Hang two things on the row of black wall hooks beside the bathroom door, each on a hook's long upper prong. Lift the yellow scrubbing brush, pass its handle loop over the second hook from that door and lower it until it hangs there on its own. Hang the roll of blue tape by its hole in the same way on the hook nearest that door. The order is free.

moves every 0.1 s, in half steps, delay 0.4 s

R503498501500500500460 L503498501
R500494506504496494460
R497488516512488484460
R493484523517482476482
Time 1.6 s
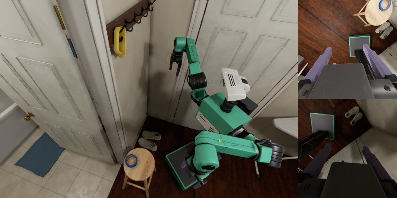C548 R553665468500600500453500589080e575629403 L552676290500600500454500589080e623635303

R492482526519480473500
R492480526519478473500 L502500499
R492478526519478473500
R492478528519480473500
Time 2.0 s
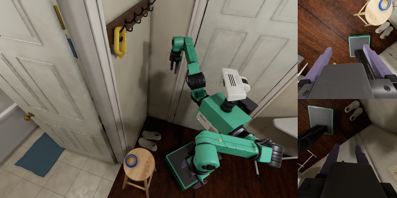C548 R552663471508600506448499586038e573630403 L552676290500600500454500589080e623635303

R492478528519482473500e482510504
R492478526521482472500
R492476526521480472500
R489474525518480471500
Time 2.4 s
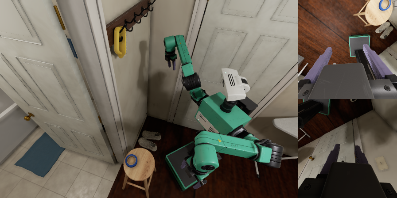C548 R549659476526594522435500576038e568632404 L552676290500600500454500589080e623635303

R489474525518482471500
R490474526521482472500
R489474525521482472500
R486472523520482470500
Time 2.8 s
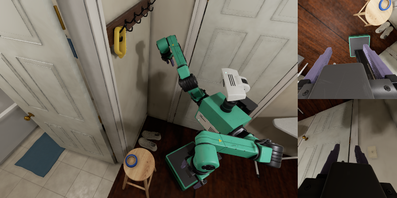C548 R547655481538584538426503568038e564634404 L552676290500600500454500589080e623635303

R486472523520484470500
R486472523520484470500e487516494
R486472521520484470500
R486470521520484470500
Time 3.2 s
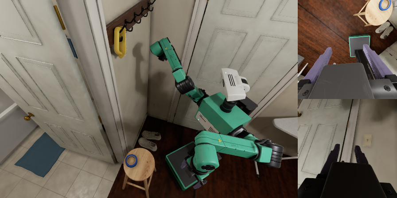C548 R544650486549568555419511558038e560638403 L552676290500600500454500589080e623635303

R485470519520484470500
R483470518520484470500
R483470518520486470500
R482470516520486470500
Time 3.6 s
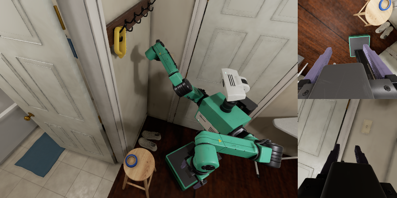C548 R540643492555544571416523550038e557642402 L552676290500600500454500589080e623635303

R482470514519486469500
R481468512519486469500e495516485
R481468512520486470500
R482470510520486470500
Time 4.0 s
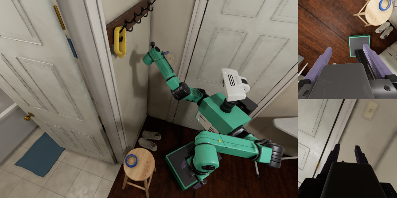C548 R536637496553521582418535545038e554647399 L552676290500600500454500589080e623635303

R480470509519486469500
R478468505519486469500
R478468503520486470500
R477468501520488470500
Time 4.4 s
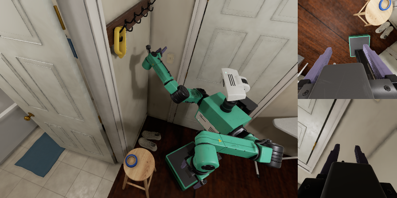C548 R531630499546497588423547542038e553650396 L552676290500600500454500589080e623635303

R479470499519488469500
R478470497519488469500
R477470495519488469500
R476470491521490468500e497524490
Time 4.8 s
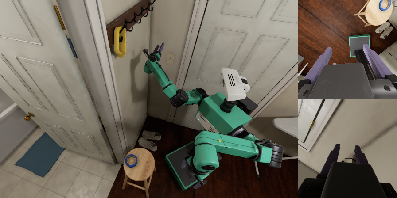C548 R526625500536477591430557542038e552656392 L552676290500600500454500589080e623635303

R475470487521490468500e497524490
R474470485519490469500e496532489
R475472481517490467500e496534489
R476472476519490467500e497536490
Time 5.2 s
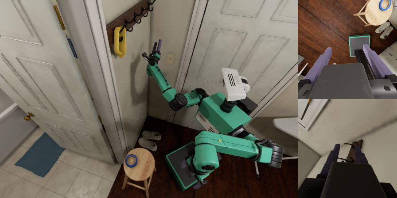C548 R520618499520457588440566546038e551661390 L552676290500600500454500589080e623635303

R474472473519490467500
R476472470519490467500
R474474466519492467500
R473474462517492467500
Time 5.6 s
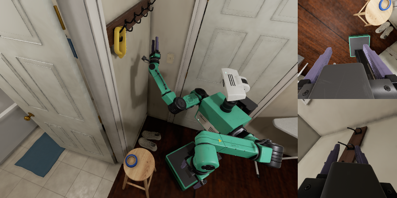C548 R513611495498441581455573552038e550667388 L552676290500600500454500589080e623635303

R474474458517492467500
R477476455517492467500
R476478451516492465500
R473480443516492465500
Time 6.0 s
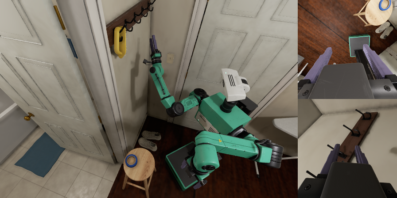C548 R508607489479434572468574559038e549676387 L552676290500600500454500589080e623635303

R473480437516492463500
R476480432516494463500
R478480425514494464500
R477480421512494465500
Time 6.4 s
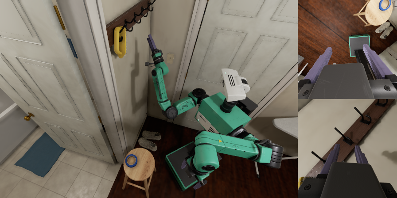C548 R501601477456434561486573567038e543694396 L552676290500600500454500589080e623635303

R476482419511494463500
R479484416511496463500
R480486412511496463500
R481486407509496462500
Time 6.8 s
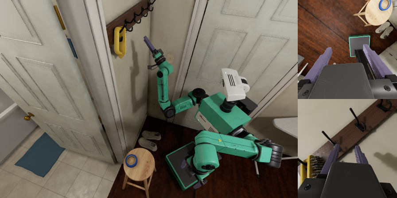C548 R496597462437443553501567574038e541697402 L552676290500600500454500589080e623635303

R481486403509498462500
R483488401507498462500
R483490402505498465500
R489490420505498471500
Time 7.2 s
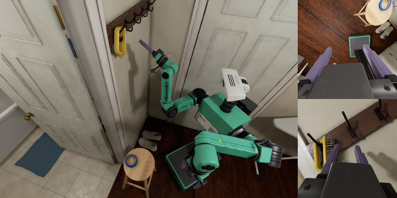C548 R490594443422459547517558580038e542689396 L552676290500600500454500589080e623635303

R492492442505498477500
R495496466502498487500
hold
hold
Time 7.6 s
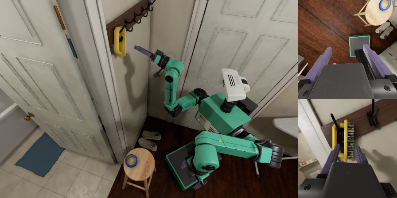C548 R486592422413480545531547582038e546677390 L552676290500600500454500589080e623635303

hold
hold
hold
R506498504
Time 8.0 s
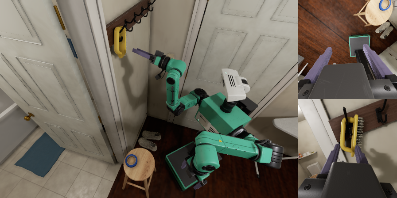C548 R485591415411486544534543583038e549671388 L552676290500600500454500589080e623635303

hold
R503498503
hold
hold
R473496509502500499500
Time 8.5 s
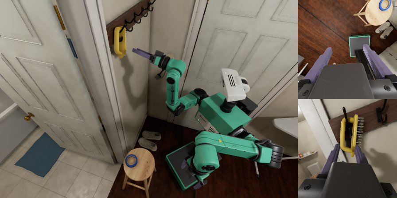C548 R485592415411486544534543583038e549671388 L552676290500600500454500589080e623635303

R441494513
R421492517503500501500
R418492520
R429496521503498501500
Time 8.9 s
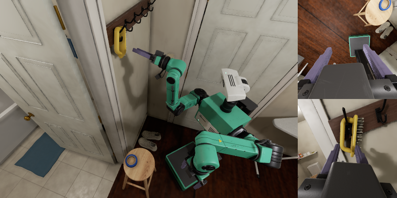C548 R485591416411486544534543584038e549671388 L552676290500600500454500589080e623635303

R445496520
R457498516
R466498513
R479498507
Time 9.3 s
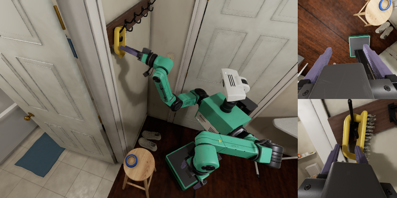C548 R468590419411486544535542584038e546667394 L552676290500600500454500589080e623635303

R495498504
hold
hold
hold
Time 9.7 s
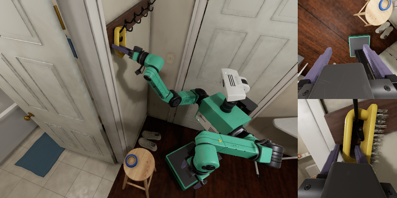C548 R458590422411485543534541584038e544663399 L552676290500600500454500589080e623635303

hold
R504498501
R504496499
hold
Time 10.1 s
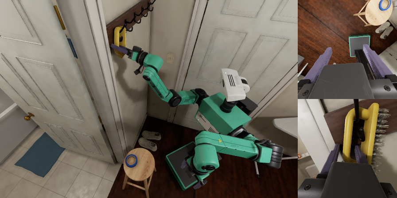C548 R458590422411485543534541585038e544663400 L552676290500600500454500589080e623635303

R504498501
hold
hold
R503500501500500500462
hold
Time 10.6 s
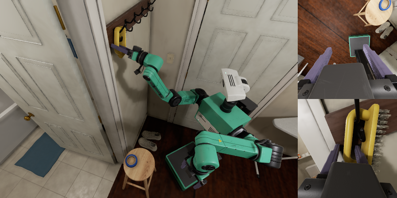C548 R458590422411485543534541585038e544663400 L552676290500600500454500589080e623635303

hold
R505498503
hold
hold
R507498502503500497500
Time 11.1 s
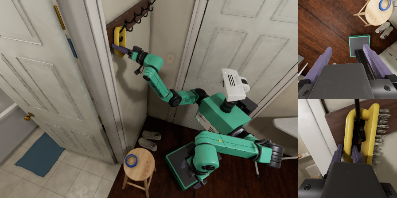C548 R458590422411485543534541585017e544663400 L552676290500600500454500589080e623635303

R512498505512496492500
R519498507520494485500
R523498507525492479500
R529492505527492479500
R533486504526492477500
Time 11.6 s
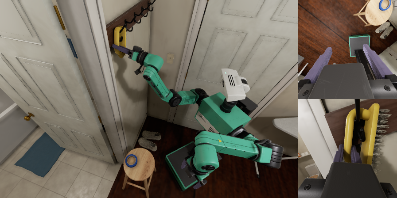C548 R458590422410486542534539586017e544663400 L552676290500600500454500589080e623635303

R536476501521494481500
R535468497515498487500
R535462493509500495500
R539464490
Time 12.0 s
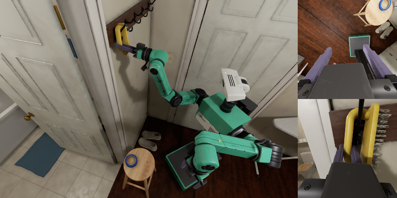C548 R463589423406492534533517593017e545662399 L552676290500600500454500589080e623635303

R548472493503498501500
R559482502503498503500
R564490523
R560496548
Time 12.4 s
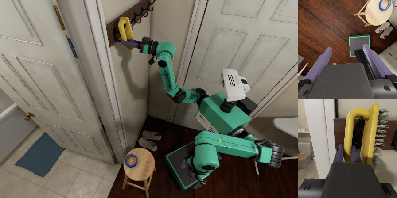C548 R470583422405496532532506595017e549654399 L552676290500600500454500589080e623635303

R550498570
R538498584
R530498587
R528500586
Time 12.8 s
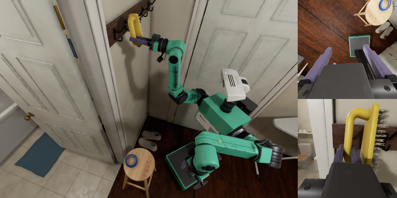C548 R482580424405494531531505595017e551653397 L552676289500600500454500589080e623635303

R523498572
R519496553
R515498533500502500500
R509498514
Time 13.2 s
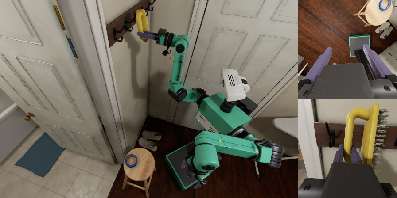C548 R489580441405495531531505595017e550651400 L552676290500600500454500589080e623635303

hold
hold
hold
hold
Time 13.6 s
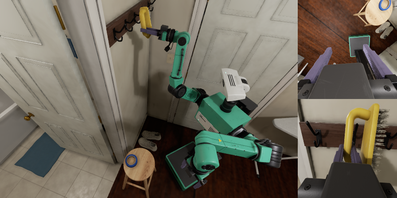C548 R492580452405495531531505595017e549649405 L552676290500600500454500589080e623635303

R481498506
R460498513501502502500
R452504515
R454510515500500500500
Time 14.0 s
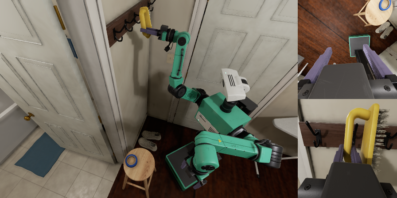C548 R492580452405495532531505595017e549649405 L552676290500600500454500589080e623635303

R464518514497500499500
R474524511
R480526509495502504500
R481526506492502507500
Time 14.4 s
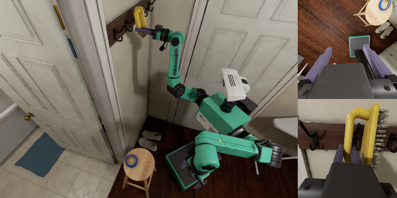C548 R483581454406495532532505595017e548650408 L552676290500600500454500589080e623635303

R478524503487504511500
R477518499482504516500
R478510497478504522500
R482506495476504523500
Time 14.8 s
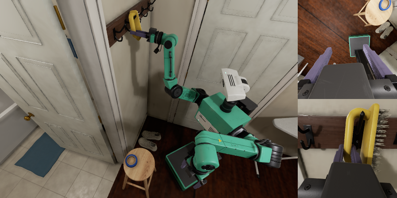C548 R477586456406495533533509594017e545653409 L552676290500600500454500589080e623635303

R488500495479504519500
R492498496484502516500
R499498496492502509500
hold
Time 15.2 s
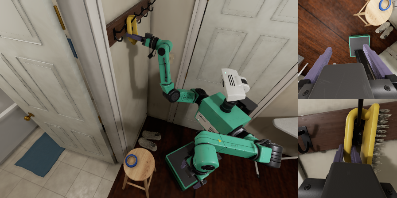C548 R471590456408488537533527591017e542661406 L552676290500600500454500589080e623635303

R504498499
hold
hold
R504498501500500500521
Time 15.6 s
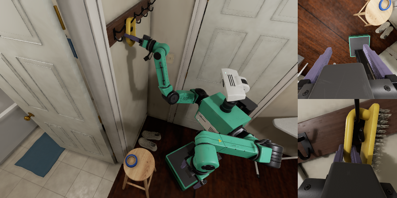C548 R469590456410484540532538587017e541664405 L552676290500600500454500589080e623635303

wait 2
R504498501
R508498499
R531500492
R555500482e509506470
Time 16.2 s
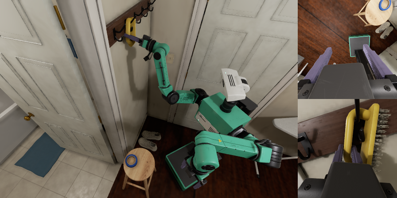C548 R469590456410484540532538587035e541664405 L552676290500600500454500589080e623635303

R570496477
R576500475
R572518468501506497500
R561542461504512492500
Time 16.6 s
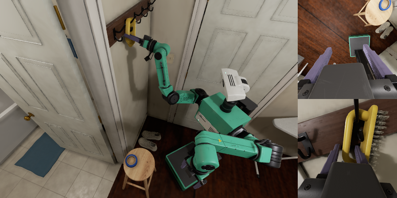C548 R470590455410484540532538587038e542665404 L552676290500600500454500589080e623635303

R539568452508520485500
R519586448509524482500
R508596447509524482500
R504598448507520481500
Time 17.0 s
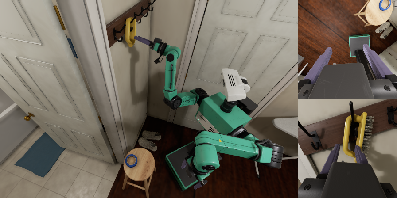C548 R486592449410483541533537587038e544667396 L552676290500600500453500589080e623635303

R499598450505516482500e509586503
R492598450503514484500e510582511
R485600452503510484500
R478600452503506482500
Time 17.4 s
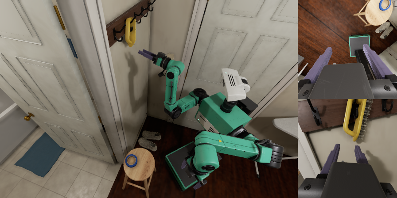C548 R492606439415489552547529583038e547684389 L552676290500600500454500589080e623635303

R475600454501502483500
R473600454500500485500e517556520
R471598457500496485500e516552524
R468600460499494484500e523544514
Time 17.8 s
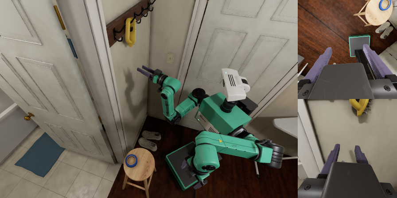C548 R490631427421498562560518578038e550702389 L552676290500600500453500589080e623635303

R464600461497492484500
R464600459498490486500
R464600459498486486500
R464600461497484484500
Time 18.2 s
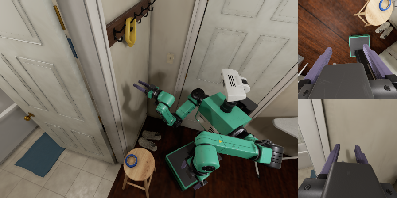C548 R484652416422506562562510578038e555715392 L552676289500600500454500589080e623635303

R463602464497484484500
R463602464497482484500
R465602463497480484500
R467602464496478482500
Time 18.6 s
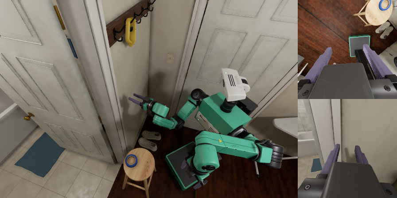C548 R476674407418515556557505582038e562724394 L552676290500600500454500589080e623635303

R470604466496478482500
R472604465496476482500
R474606466498476480500
R479608467498476480500
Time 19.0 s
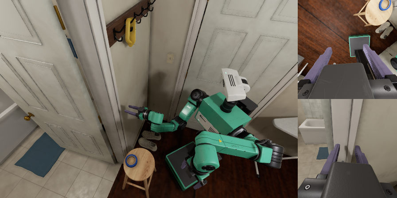C548 R468697399414526545546500589038e567729396 L552676290500600500454500589080e623635303

R485608467498474480500
R490610468497474478500
R495610470497474478500
R499610471496474476500
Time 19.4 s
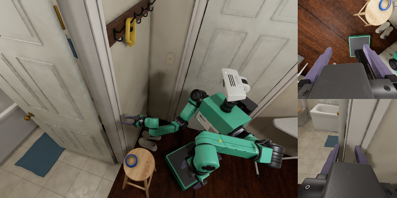C548 R462717392413537531533497595038e571733398 L552676290500600500454500589080e623635303

R505610471498474475500
R512610471498474475500
R518612471498474473500
R525610473497474472500
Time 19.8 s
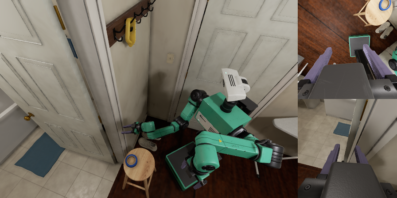C548 R458741384415551515514495599038e573735400 L552676290500600500454500589080e623635303

R528602476498476473500
R529592480498480475500
R526572483498484480500
R520550489500488485500
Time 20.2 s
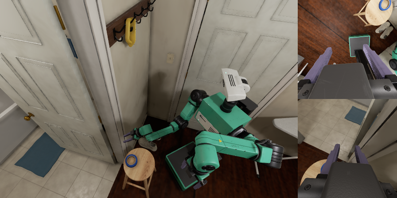C548 R460769377427568497492495600038e572736402 L552676290500600500454500589080e623635303

R511526496499494492500
hold
hold
hold
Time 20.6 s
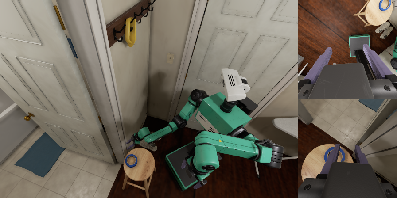C548 R465789372441580486476499597038e570735403 L552676290500600500454500589080e623635303

hold
hold
R498498501
hold
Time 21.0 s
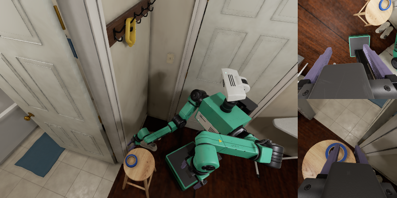C548 R466793372445582484473501596038e569734404 L552676290500600500454500589080e623635303

hold
R503498501
hold
hold
R503506501e497506503 L503506501e496508501
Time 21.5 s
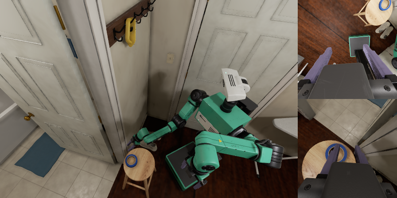C548 R466793372445582484473501596038e568734403 L552676290500600500454500589080e623635303

R503518501e497518503 L503518501e496522501
R503532501e496532501 L503532501e496536501
R502542499e496538499 L503544501e497544499
R500552500e496538499 L501552502e499546496
R501546502e496538499 L503548501e497544499
R503538501e497540499 L503540503e496542501
R503536501e497540499 L503536503e496542501
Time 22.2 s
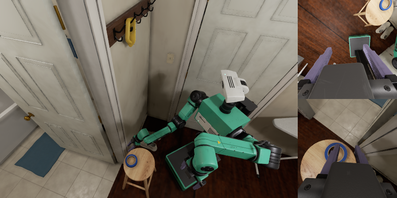C548 R466797372445582484473501596038e568738404 L552680290500600500454500589080e623639303

R503538501e497538499 L503538503e496544499
R501538502e496538499 L503540501e496542499
R503538501e497538499 L503538501e496542501
R503538501e497538499 L503538501e496542501
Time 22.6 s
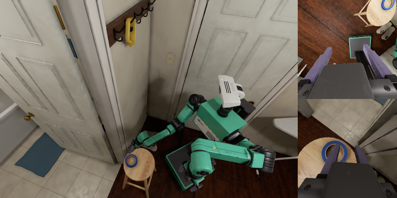C548 R466808371445582484474501596038e568747404 L552691290500600500454500589080e624648302

R503538501e497538499 L503538501e496542501
R500538500e496538499 L503538501e496542501
R500534500e496540499 L503536501e494542502
R503526501e500542500 L503528501e493542504
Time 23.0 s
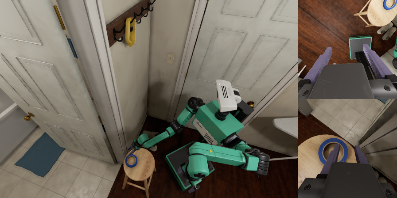C548 R466816372445582484473501596038e568756404 L552700290500600500454500589080e624657302

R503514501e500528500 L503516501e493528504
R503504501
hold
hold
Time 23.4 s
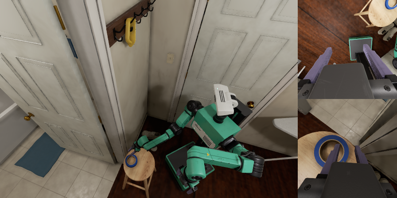C548 R466824371445582484474501596038e568765404 L552707290500600500454500589080e624666302

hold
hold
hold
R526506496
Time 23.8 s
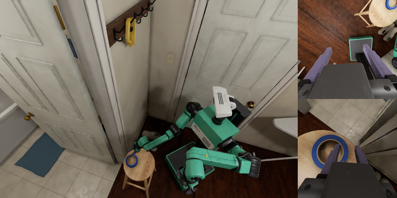C548 R466827372445582484473501596038e568768404 L552710290500600500454500589080e623669303

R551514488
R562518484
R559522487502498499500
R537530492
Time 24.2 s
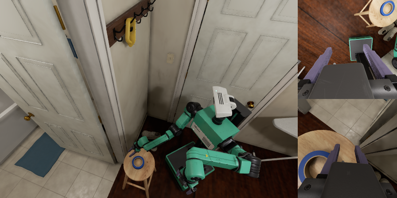C548 R466827372445582484473501596038e568768404 L552710290500600500454500589080e623669303

R516538497500500500500
R503538501
R501534502
R503526501
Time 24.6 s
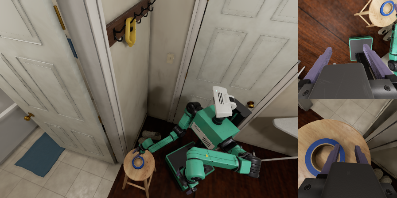C548 R478831369445582484473500596038e578773404 L552710290500600500454500589080e623669303

hold
hold
hold
R503498501500500500462
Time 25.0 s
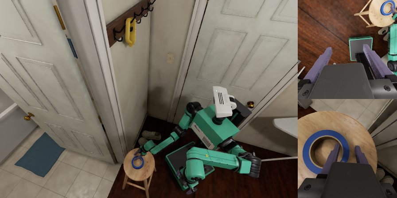C548 R479837368445582484473500596038e579773404 L552710290500600500454500589080e623669303

hold
R501498502
hold
R501492502
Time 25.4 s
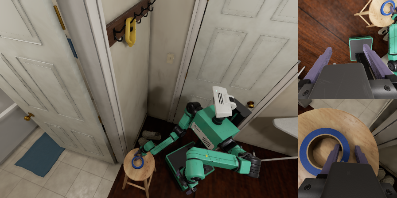C548 R479840368445582485473500596038e578773404 L552710290500600500454500589080e623669303

R501468502
R501440502
R497416503
R492406507501500497500e489496499
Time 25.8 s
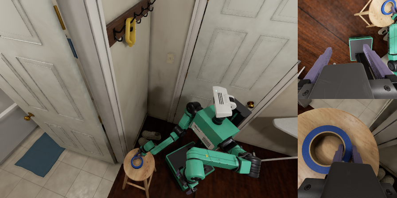C548 R479840368445582485473500596019e578773404 L552710290500600500454500589080e623669303

R483398514504500494500e468490504
R475394519506500492500e453482498
R473390521506500494500
R474388523505500496500
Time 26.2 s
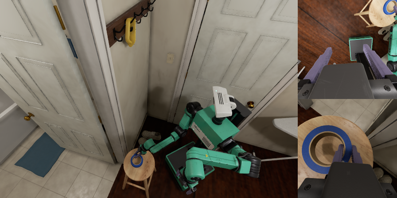C548 R479829369445582484473500596019e580774404 L552710290500600500454500589080e623669303

R478386522504502499500
R482386523503502501500
R487386525501504504500
R489386525500504506500
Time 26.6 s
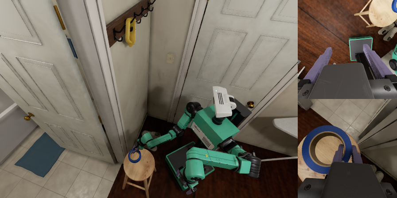C548 R474807372449585488472497596019e573771404 L552711290500600500454500589080e623669303

R491386524501504510500e472468484
R495388525500504513500e476468483
R500386527499506515500 L503498501
R501386529499508517500
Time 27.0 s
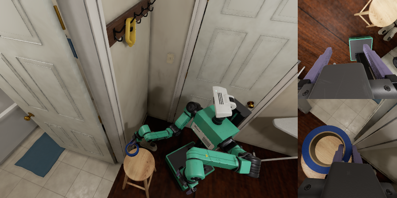C548 R470786376449585490473495596019e564764401 L552710290500600500454500589080e623669303

R503386528497508518500
R507386527498506520500
R509386529497508522500
R510386530497508524500
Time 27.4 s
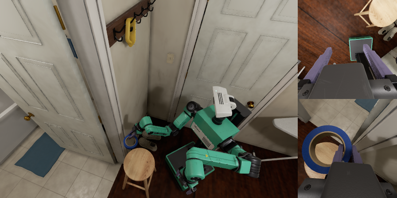C548 R469759382441580492477493597019e559758398 L552710290500600500453500589080e623669303

R512384532497508524500
R514384531495510525500
R517386532496510527500
R517386532496510527500
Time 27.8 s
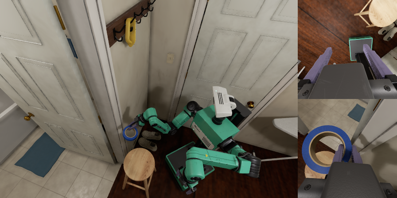C548 R470734388429570494484492598019e554752397 L552710290500600500454500589080e623669303

R519386534497510528500
R519386534497510528500
R520386536497512528500
R522386535497512528500
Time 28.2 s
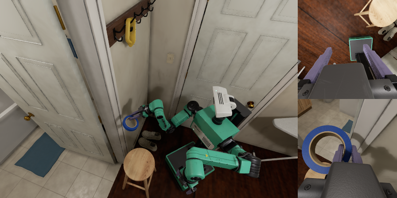C548 R472710394417556497492493599019e548743397 L552710290500600500454500589080e623669303

R522386537498510528500
R523388539498510526500
R523388539498510526500
R523386539498510528500
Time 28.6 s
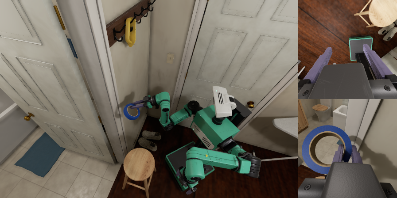C548 R476685402408538503501495600019e544733398 L552710290500600500454500589080e623669303

R521386539500510527500
R521386539500512525500
R521386539500510525500
R521388539502510525500
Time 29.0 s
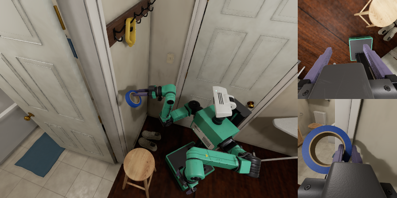C548 R480664409403523509509497600019e541721400 L552710290500600500454500589080e623669303

R519388540503508522500
R520388542503508522500
R518388543505508522500
R515390541506508519500
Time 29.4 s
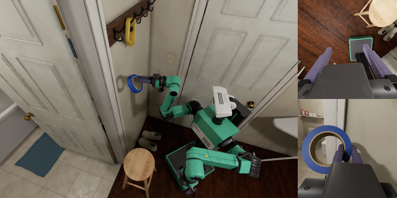C548 R484640417402505518518500598019e540707403 L552710290500600500454500589080e623669303

R514394537506508517500
R513402534505506515500
R511422528504504513500
R509446520503502510500
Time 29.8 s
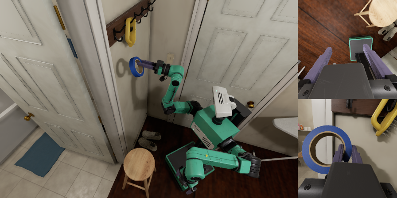C548 R488613427404487525525501597019e543692408 L552710290500600500454500589080e623669303

R503472510504502505500
R501490504
R502498499501500502500
hold
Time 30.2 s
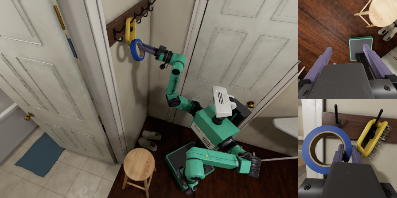C548 R490593435407477529530500596019e550679413 L552710290500600500454500589080e623669303

R504498501
hold
R504488501e499492504 L503490501e496492501
R503474501e499476504 L503474501e496478501
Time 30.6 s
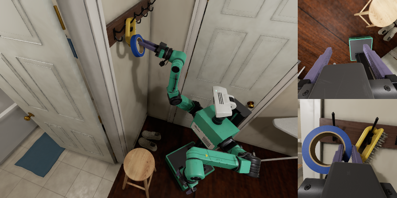C548 R490589436408474529530499595019e551677414 L552710290500600500454500589080e623669303

R503458501e503460501 L503458501e496464501
R504448501e506450500 L504448501e494458502
R506448500e506450500 L504448501e494458502
R504454499e502456499 L503454501e496460499
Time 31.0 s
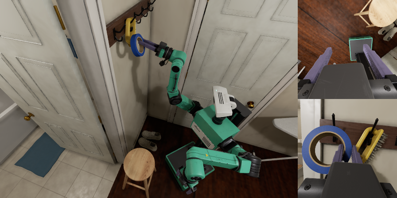C548 R490588436408474529531500595019e551676415 L552709290500600500454500589080e623669303

R502454499e502458499 L502456499e496460499
R502456499e500458500 L502458499e496460501
R504464501e493468498 L503468501e499460498
R505480503e485484499 L503482501e501470496
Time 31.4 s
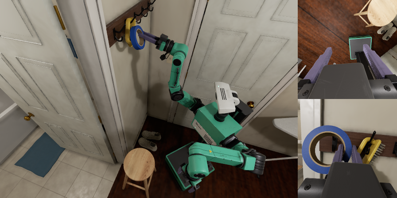C548 R490577436408474529530500595019e552666415 L552698290500600500454500589080e623660303

hold
hold
hold
hold
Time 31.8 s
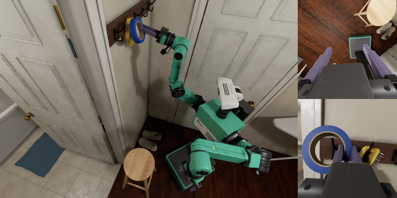C548 R490569436408474529530500595019e552657415 L552691290500600500454500589080e623651303

R478494505497500499500
R451494512496500495500
R442500517
R444508516499500498500
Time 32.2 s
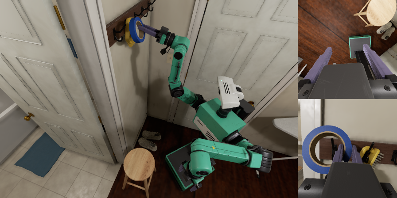C548 R490569436408474529530500595019e551657415 L552691290500600500453500589080e623649303

R451520516
R463530514501498502500 L503498501
R470534510502498506500
R472534511501500510500
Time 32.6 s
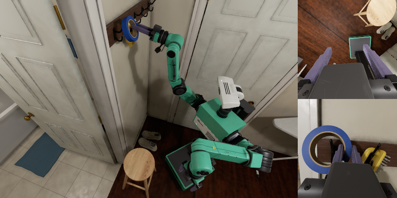C548 R480569438407477530531500595019e554653416 L552690290500600500454500589080e623649303

R476530510504502518500
R480526509508502525500
R483518507510500530500
R488512508511500534500
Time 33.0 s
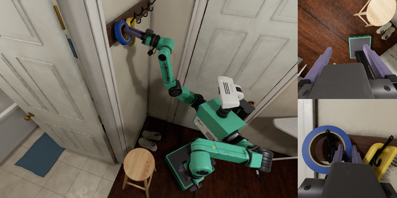C548 R472575440407476529530500596019e549659418 L552690290500600500454500589080e623649303

R492506507510500530500
R495504504507500523500
R500502500504500513500
R504500499
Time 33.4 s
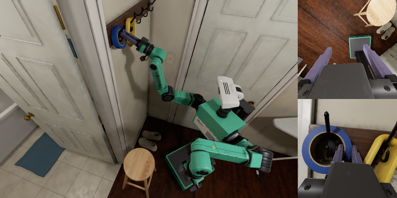C548 R466581442414456527530500595019e539675421 L552690290500600500454500589080e623649303

hold
hold
R506500498500500500519
hold
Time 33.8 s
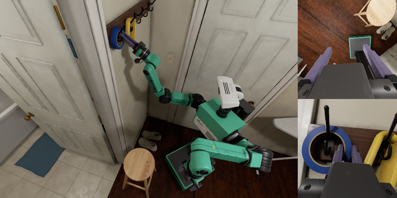C548 R464582443422443525530501595019e536684424 L552690290500600500454500589080e623649303

hold
hold
R506498500
R525502492
R548506485
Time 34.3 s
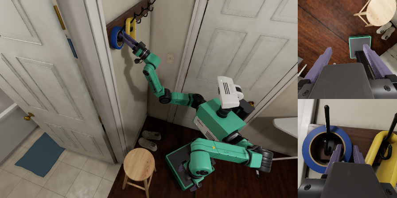C548 R464583443422443526531501595028e536685424 L552690290500600500454500589080e623649303

R563508480
R569512480
R573522479
R575532478
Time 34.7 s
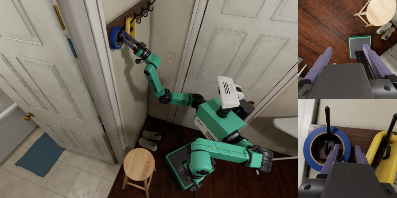C548 R466583442422443525530501595038e536686424 L552690290500600500454500589080e623649303

R573538479
R567538480
R556532484
R541522489
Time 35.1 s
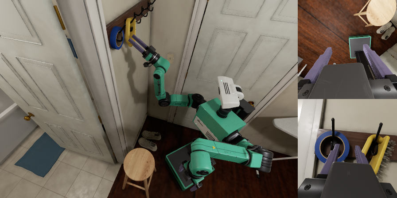C548 R478586438422443525530501595038e535693423 L552690290500600500454500589080e623649303

R522510495
hold
R503498501
hold
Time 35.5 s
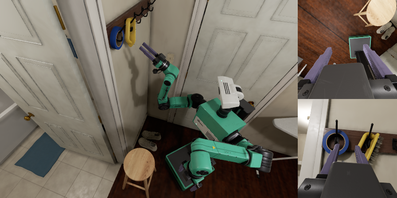C548 R494595433422443525530501595038e535701421 L552690290500600500454500589080e623649303

hold
hold
R506498500
hold
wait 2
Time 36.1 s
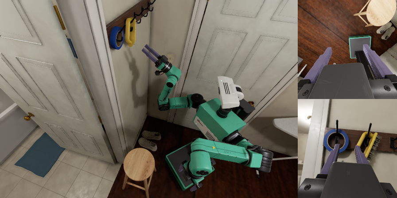C548 R496596432422443525530501595038e535702421 L552690290500600500454500589080e623649303

hold
hold
hold
hold
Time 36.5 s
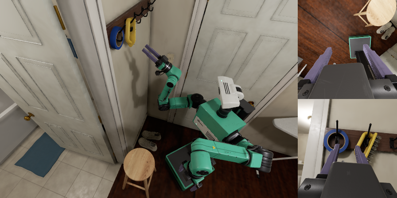C548 R497596432422443525530501595038e535702420 L552690290500600500454500589080e623649303

hold
hold
hold
hold
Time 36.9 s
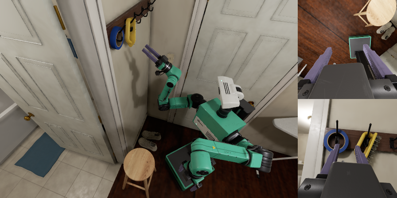C548 R497596432422443525530501595038e535702420 L552690290500600500454500589080e623649303

hold
hold
hold
hold
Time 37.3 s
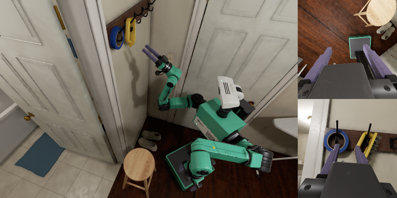C548 R497596432422443525530501595038e535702420 L552690290500600500454500589080e623649303

done
